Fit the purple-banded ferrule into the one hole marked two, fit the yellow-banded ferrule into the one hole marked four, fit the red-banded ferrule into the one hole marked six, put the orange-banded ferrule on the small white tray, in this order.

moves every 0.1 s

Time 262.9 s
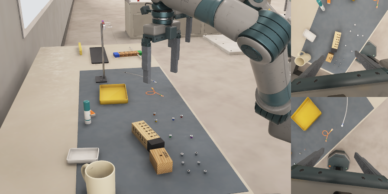C524 R542594618500600500567500574128e626544621 L514589490500600500567500574128e572542431

R502499500 L502499500500500500460
L504502500500499500460
L507506501500497500460
L515516503499495500460
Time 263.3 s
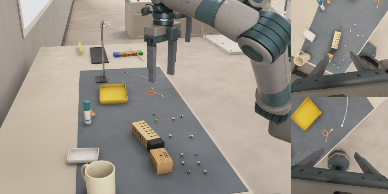C524 R542594618500600500567500574128e626544621 L515591490500600500566500576071e573542430

L523528506499493500460
L531539508499491499462
L537546509499490499500e502515483
L539551509499490498500e496521481
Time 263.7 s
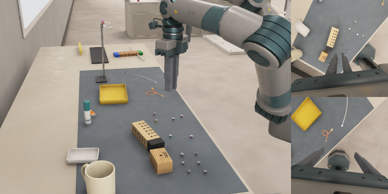C524 R543594618500600500567500574128e626544621 L523601492501600499559501581017e575544427

L540553509500490498500
L539555509500489498500
L538556509500489498500
L535556508500490499500
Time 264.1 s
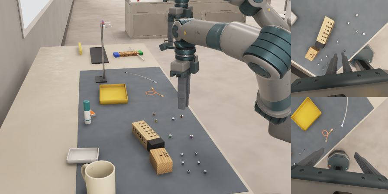C524 R542594618501600500567500574128e626544621 L536622495503600498548500588017e575549422

L532556508500491499500
L527553506500491499500
L521547505500492498500
L514536503
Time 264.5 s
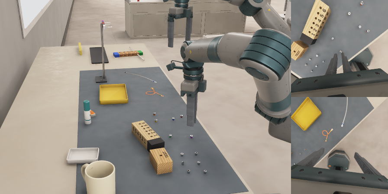C524 R542594618500600500567500574128e626544621 L544638497504600498539500592017e573551422

L508525502500497499500
L505515501
L503507500
hold
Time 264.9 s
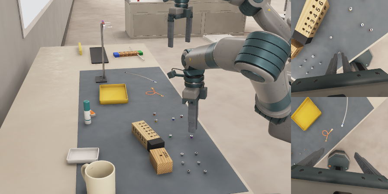C524 R542594618500600500567500574128e626544621 L546644498505600498537500593017e570552423

hold
hold
hold
hold
L502498500
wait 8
L501504500
L500510501
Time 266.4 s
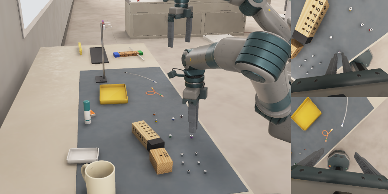C524 R542594618500600500567500574128e626544621 L546644498505600498538500593017e570552423

L500515501
L500516501
L501513500
L501509500
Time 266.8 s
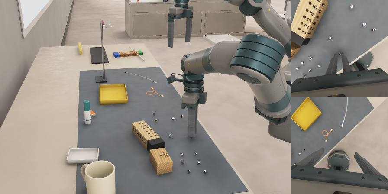C524 R542594618500600500567500574128e626544621 L545649498505600498538500593017e567553423

hold
L501502500
hold
hold
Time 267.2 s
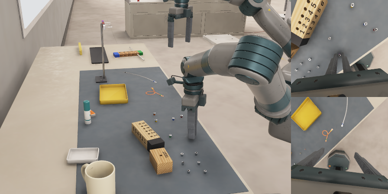C524 R542594618500600500567500574128e626544621 L545650498505600498538500593017e566554423

hold
L501499500500500500482
hold
hold
hold
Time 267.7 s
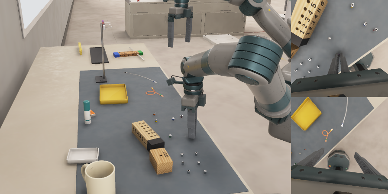C524 R542594618500600500567500574128e626544621 L545651498505600498538500593008e566554423

L501498500
L500493500
L497487499
L487478496
L476471493
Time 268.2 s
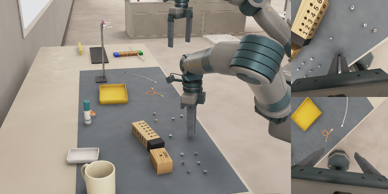C524 R542594618500600500567500574128e626544621 L544647498505600498538500593008e567553423

L463467490
L454466489
L448468487500500501500
L445472486
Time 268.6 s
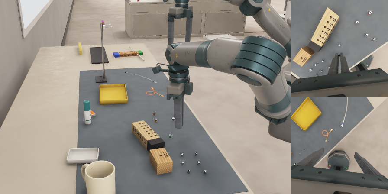C524 R542594618500600500567500574128e626544621 L532638495506600498538499593008e567554422

L444478485e485502509
L446485485
L453495487
L463505490
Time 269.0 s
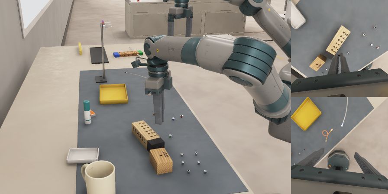C524 R542594618500600500567500574128e626544621 L512632490505600499538499593008e562555425

L476511493
L487511496
R502499500 L496508499
hold
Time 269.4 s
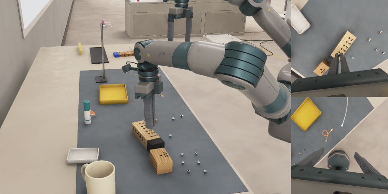C524 R542594618500600500567500574128e626544621 L506635488505600498538500593008e559558425

hold
L501499500
hold
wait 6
L501503500
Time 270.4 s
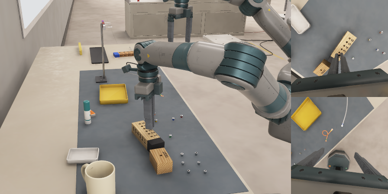C524 R542594618500600500567500574128e626544621 L506636488505600498538500593008e559558425

L501508500
L501511501
L501511501
L501508500
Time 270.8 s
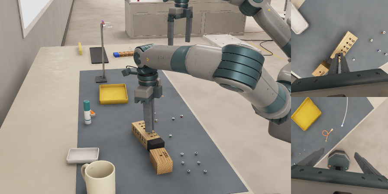C524 R542594618500600500567500574128e626544621 L506639488505600498537500593008e558559425

L501505500
L501504500
L501504500
hold
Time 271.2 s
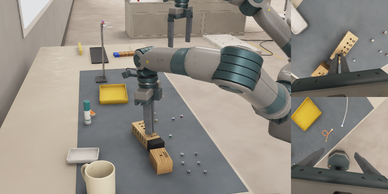C524 R542594618500600500567500574128e626544621 L506641488505600498538500593008e557560425

L502502500
L502501500
hold
hold
hold
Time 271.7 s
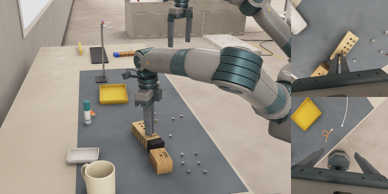C524 R542594618500600500567500574128e626544621 L506642488505600498537500593008e557561425

L501499500500500500510
hold
hold
hold
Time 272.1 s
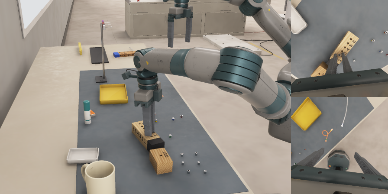C524 R542594618500600500567500574128e626544621 L506642488505600498537500593018e557561425

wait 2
L502493504
L504487510500500501500
L506481526
L509479542501500502500e492477528
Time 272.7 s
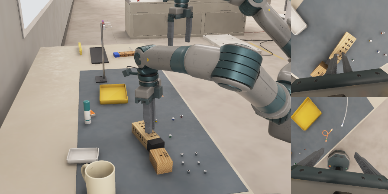C524 R542594618500600500567500574128e626544621 L506639491504600498537500593018e557559427

L512483557501500502500
L514489566501500502500
L514498571502500502500
L514506570502500502500
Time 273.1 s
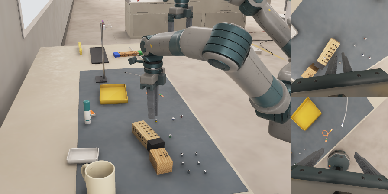C524 R542594618500600500567500574128e626544621 L510635510502600498537501593018e552549441

L513516560502500502500
L511522548e479495538
L508522531502500501500e480506522
L505519517e482513508
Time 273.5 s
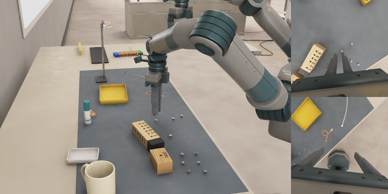C524 R542594618500600500567500574128e626544621 L513641527500600499537501593018e546545454

hold
hold
L501501501
hold
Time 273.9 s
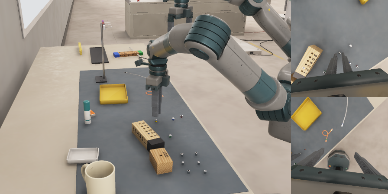C524 R542594618501600500567500574128e626544621 L513644529500600500537500593018e544548454

hold
hold
hold
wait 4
L501504500
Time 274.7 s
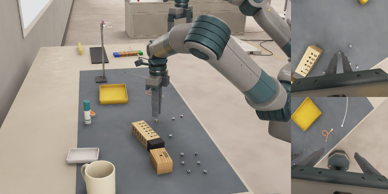C524 R542594618500600500567500574128e626544621 L513644529500600500537500593018e544548454

L501509500
L501514501
L501515501
L501513501
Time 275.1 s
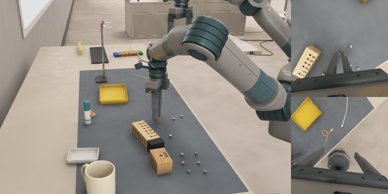C524 R542594618500600500567500574128e626544621 L513647529500600500537500593018e542549455

L501509500
hold
hold
hold
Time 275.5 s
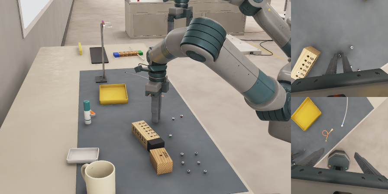C524 R542594618500600500567500574128e626544621 L513650529500600500537500593018e541550456

hold
L501499500500500500481
hold
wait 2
L501496499
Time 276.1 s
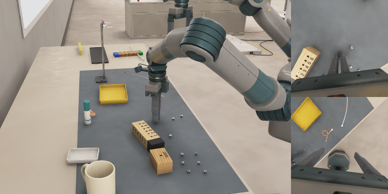C524 R542594618500600500567500574128e626544621 L513650529500600500537500593009e541550456

L501490497
L498480490
L493470479
L489463466
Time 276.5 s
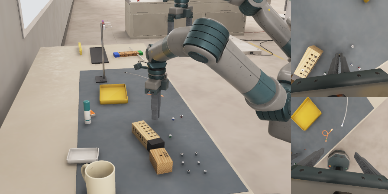C524 R542594618500600500567500574128e626544621 L512646526500600500537500593009e543550452

L485461455
L482464448
L480469444
L481480446
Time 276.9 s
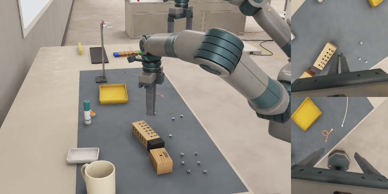C524 R542594618500600500567500574128e626544621 L506634511500600501537499593009e549554438

L484493452
L489504464
L494510478
L497510489
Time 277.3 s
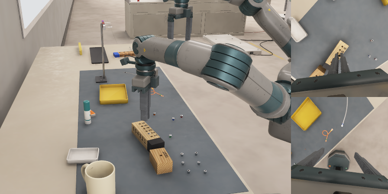C524 R542594618500600500567500574128e626544621 L501634499500600501537499593009e552561429

hold
hold
hold
L502500500
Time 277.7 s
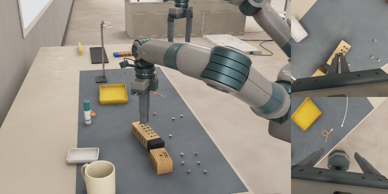C524 R542594618500600500567500574128e626544621 L501636497500600500537500593009e551561429

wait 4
L501498500
hold
L501499500
L501503500
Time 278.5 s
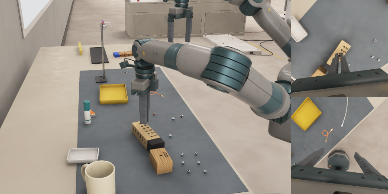C524 R542594618500600500567500574128e626544621 L501636497500600500537500593009e551562429

L501507500
L501510500
L501510500
L501508499
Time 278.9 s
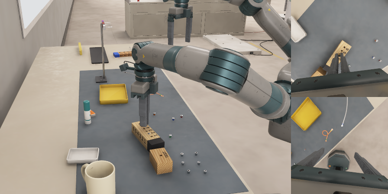C524 R542594618500600500567500574128e626544621 L501639498500600500537500593009e551563429

L502505499
L502504500
L502503500
L501503500
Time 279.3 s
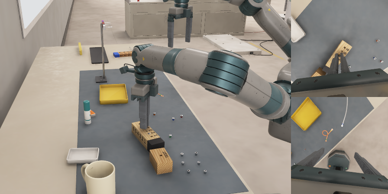C524 R542594618500600500567500574128e626544621 L501641497500600500537500593009e550564428

L501503500
hold
hold
hold
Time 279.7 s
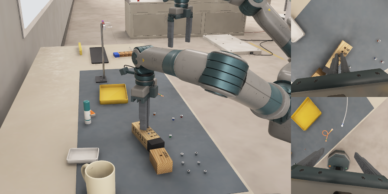C524 R542594618500600500567500574128e626544621 L501642497500600500537500593009e550564428

hold
L501499500500500500510
L501499500500500500509
hold
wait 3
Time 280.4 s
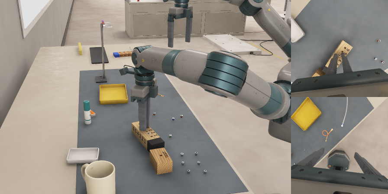C524 R542594618500600500567500574128e626544621 L501642497500600500537500593018e550564428

hold
hold
L504494503
L508489507
L517484516
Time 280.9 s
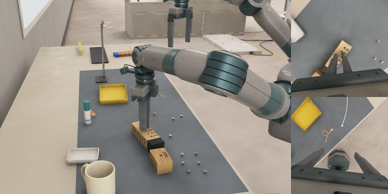C524 R542594618500600500567500574128e626544621 L501641498500600500537500593018e550563429

L526482526e504477516
L535483537
L542486543
L546490547
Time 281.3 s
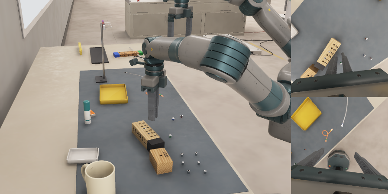C524 R542594618500600500567500574128e626544621 L511636508500600499537501593018e552555435

L547494548
L547498549
L547502549
L547507548e489484539
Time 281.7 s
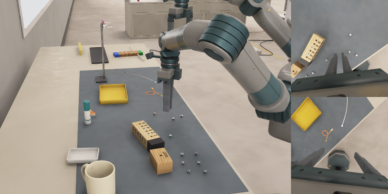C524 R542594618501600500567500574128e626544621 L525635524499600499537501593018e552545446

L544512545e482494537
L537517538e476504531
L529520529e478506527
L519519519e481508518
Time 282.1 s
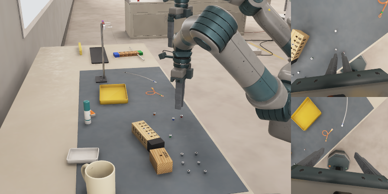C524 R542594618501600500567500574128e626544621 L537640536500600499537501593018e547543458

L511515510e485510510
L506509505e489509504
Le493507501
hold
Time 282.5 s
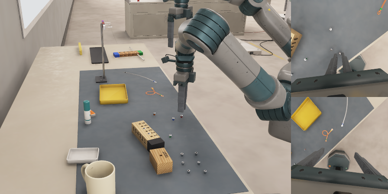C524 R542594618500600500567500574128e626544621 L540644539500600500537500593018e543545460

hold
hold
hold
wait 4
L502504500
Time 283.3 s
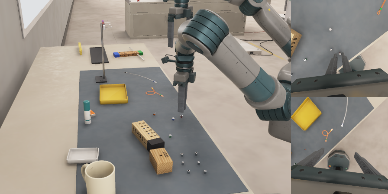C524 R542594618500600500567500574128e626544621 L540644539500600500537500593018e543545460

L502510500
L502514500
L502515500
L501512500
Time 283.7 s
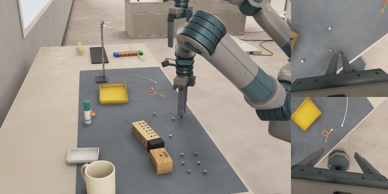C524 R542594618500600500567500574128e626544621 L540648539500600500537500593018e542546461

L501509500
hold
hold
hold
hold
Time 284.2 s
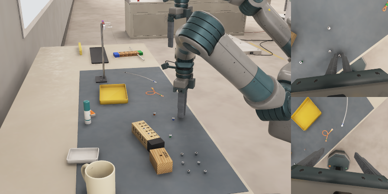C524 R542594618500600500567500574128e626544621 L540650539500600500537500593018e541547462

L502499500500500501482
hold
hold
hold
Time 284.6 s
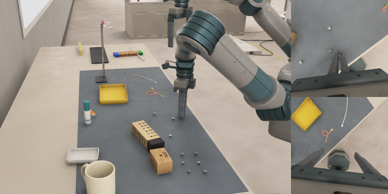C524 R542594618500600500567500574128e626544621 L540650539499600500537500593008e541546462

L501496500
L500489499
L494478495
L486466489
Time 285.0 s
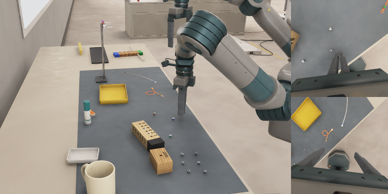C524 R542594618500600500567500574128e626544621 L539646538499600500537500593008e542546461

L475459481
L466458473
L458462466
L453467462
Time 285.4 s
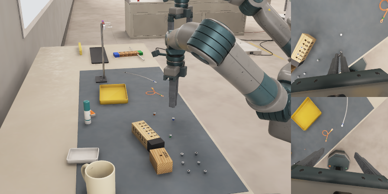C524 R542594618500600500567500574128e626544621 L527634530500600501537499593008e545550449

L449473460
L447479458e496526475
L446487458
L446496457
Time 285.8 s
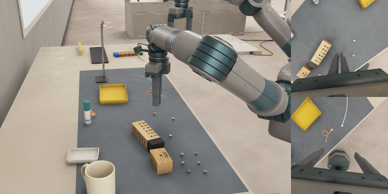C524 R542594618500600500567500574128e626544621 L510627517500600501537499593008e545558439

L451506462
L461516469
L473521478
L485521487
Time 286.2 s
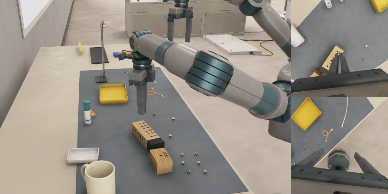C524 R542594618500600500567500574128e626544621 L498632507500600501537499593008e543566435

L494515494
hold
hold
L501500500
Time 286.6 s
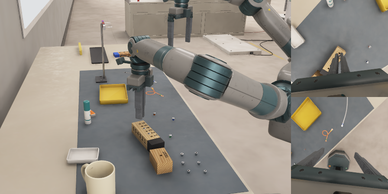C524 R542594618500600500567500574128e626544621 L497635506499600500537500593008e542568434

hold
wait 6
L501503500
L501508500
L501511500
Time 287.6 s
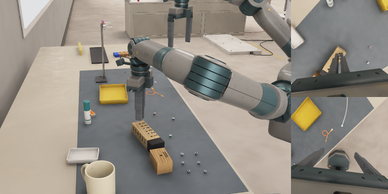C524 R542594618500600500567500574128e626544621 L497637507499600500537500593008e541569434

L501510500
L501507500
L501505500
L501504500
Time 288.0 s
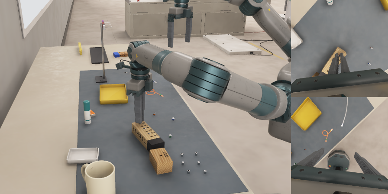C524 R542594618500600500567500574128e626544621 L496640506499600500537500593008e541570434

L501504500
L502504500
L502503500
L501503500
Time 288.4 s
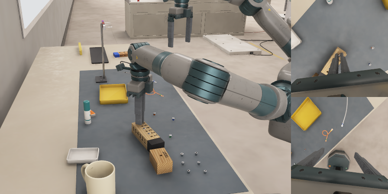C524 R542594618500600500567500574128e626544621 L496641507499600500537500593008e541571433

L501501500
hold
hold
L501500500500501500510
hold
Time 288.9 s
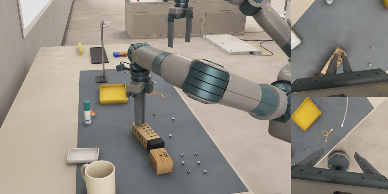C524 R542594618500600500567500574128e626544621 L496642507500600500538500593018e540571433

hold
L501498500500500500500
L502498500
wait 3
L503493503
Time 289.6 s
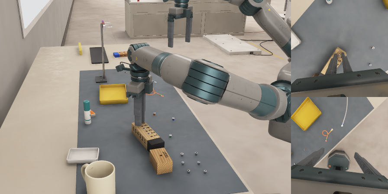C524 R542594618500600500567500574128e626544621 L496642507500600500538500593018e540571433

L505486509
L511481524
L517479539
L523483553
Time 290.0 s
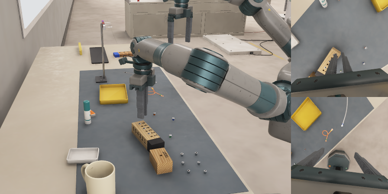C524 R542594618500600500567500574128e626544621 L500636514500600500538500593018e540565438

L526489562
L528498566
L528506565
L525515556
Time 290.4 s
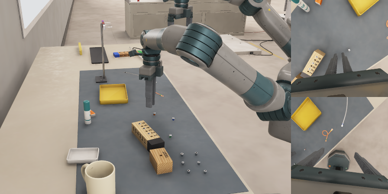C524 R542594618500600500567500574128e626544621 L508636535499600499538501593018e539553455

L520521544
L513522528
L508519515
hold
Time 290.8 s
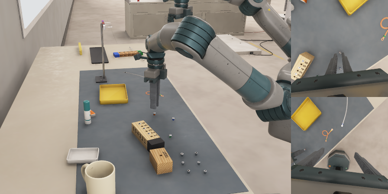C524 R542594618500600500567500574128e626544621 L512643544500600499538501593018e536551466

L503505502
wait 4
L501499500
hold
hold
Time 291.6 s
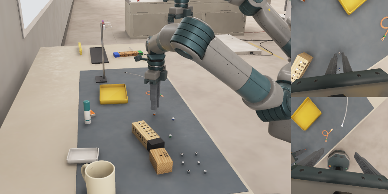C524 R542594618500600500567500574128e626544621 L512644544500600500538500593018e535551466

hold
L501504501
L501510501
L501514501
L500516500
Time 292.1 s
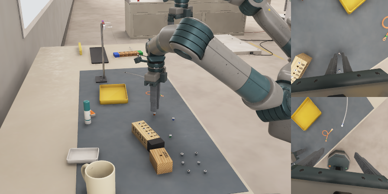C524 R542594618500600500567500574128e626544621 L512647545500600500538500593018e535552467

L501513500
L501509500
hold
hold
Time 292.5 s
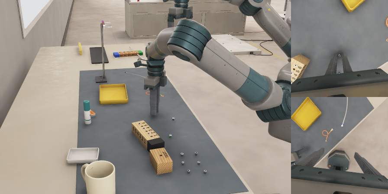C524 R542594618500600500567500574128e626544621 L511650545500600500538500593018e533553468

hold
hold
L501499500500500500481
hold
hold
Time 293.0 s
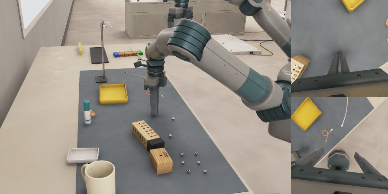C524 R542594618500600500567500574128e626544621 L511650545500600500538500593008e533553468

hold
L501496499
L500489497
L493480489
L484471477
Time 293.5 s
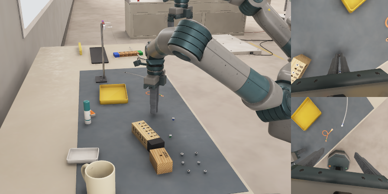C524 R542594618500600500567500574128e626544621 L511648544500600500538500593008e534553466

L473468464
L466470453
L461475447
L458479443
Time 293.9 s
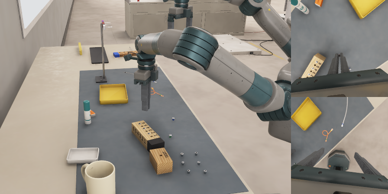C524 R542594618500600500567500574128e626544621 L501639531500600501538499593008e537556454

L457483442
L456486440
L455489440
L455492440
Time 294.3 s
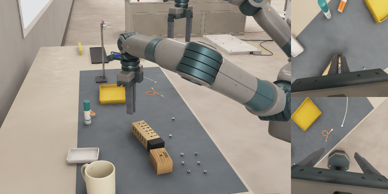C524 R542594618500600500567500574128e626544621 L488635514500600501538499593008e538564443

L455495440
L455497439
L455500439
L455502439
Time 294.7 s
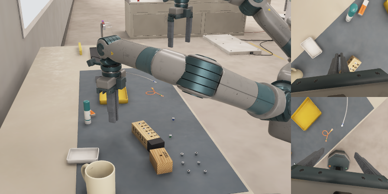C524 R542594618500600500567500574128e626544622 L471633493501600501538499592008e537570438

L455506440
L456510441
L460516446
L467521454
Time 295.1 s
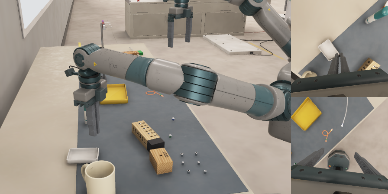C524 R542594618500600500567500574128e626544622 L457637474501600501538498593008e534575438

L476522467
L486520480
L493514490
hold
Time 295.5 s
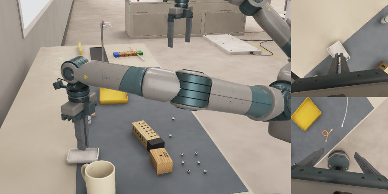C524 R542594618500600500567500574128e626544622 L451643466500600500538500593008e532579439

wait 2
L502499500
hold
L502499500
L502502500
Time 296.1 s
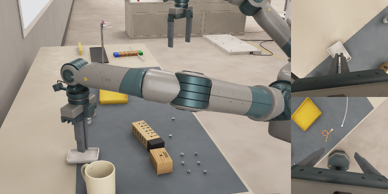C524 R542594618500600500567500574128e626544622 L450644466500600500538500593008e532580439

L501506500
L501510500
L501511500
L502510500
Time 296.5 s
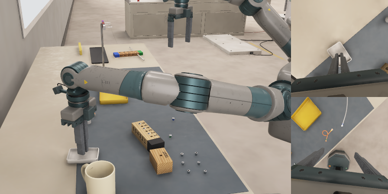C524 R542594618500600500567500574128e626544622 L450647466500600500538500593008e532581438

L502507500
L502504500
L502502500
hold
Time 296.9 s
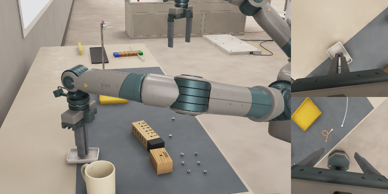C524 R542594618500600500567500574128e626544622 L450650466500600500538500593008e532582438

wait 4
L502499500
hold
hold
L502499500500500500510
hold
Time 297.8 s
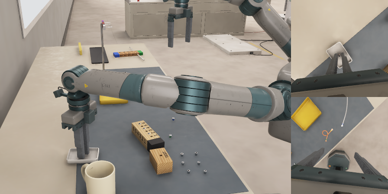C524 R542594618500600500567500574128e626544622 L450650466500600500538500593019e532582438

hold
hold
L502498500
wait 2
L502491500
L504483500
L507466501
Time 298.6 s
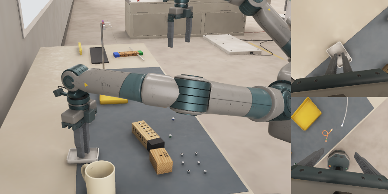C524 R542594618501600500567500574128e626544622 L451648466500600500538500593018e532581438

L513452502
L520442503
L526439504
L530445504
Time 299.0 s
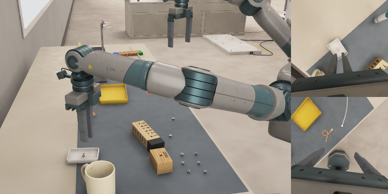C524 R542594618501600500567500574128e626544622 L454635466500600500538500593018e535575437

L529454504
L524466504
L518477503
hold
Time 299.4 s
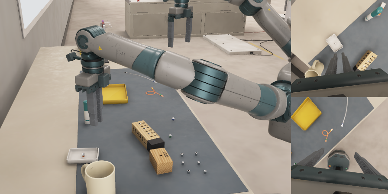C524 R542594618500600500567500574128e626544622 L463620468499600500538500593018e540571434

L506494500
hold
hold
hold
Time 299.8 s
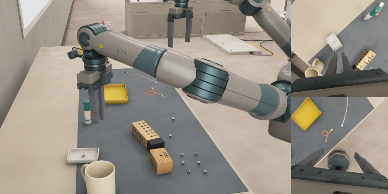C524 R542594618501600500567500574128e626544621 L464619468500600500538500593018e540570434

hold
hold
hold
hold
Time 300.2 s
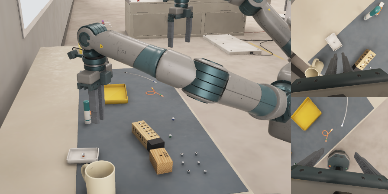C524 R542594618500600500567500574128e626544622 L464619468500600500538500593018e540570434

hold
hold
hold
hold
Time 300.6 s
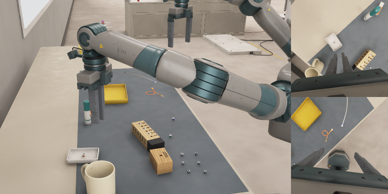C524 R542594618500600500567500574128e626544622 L464619468500600500538500593018e540570434

done
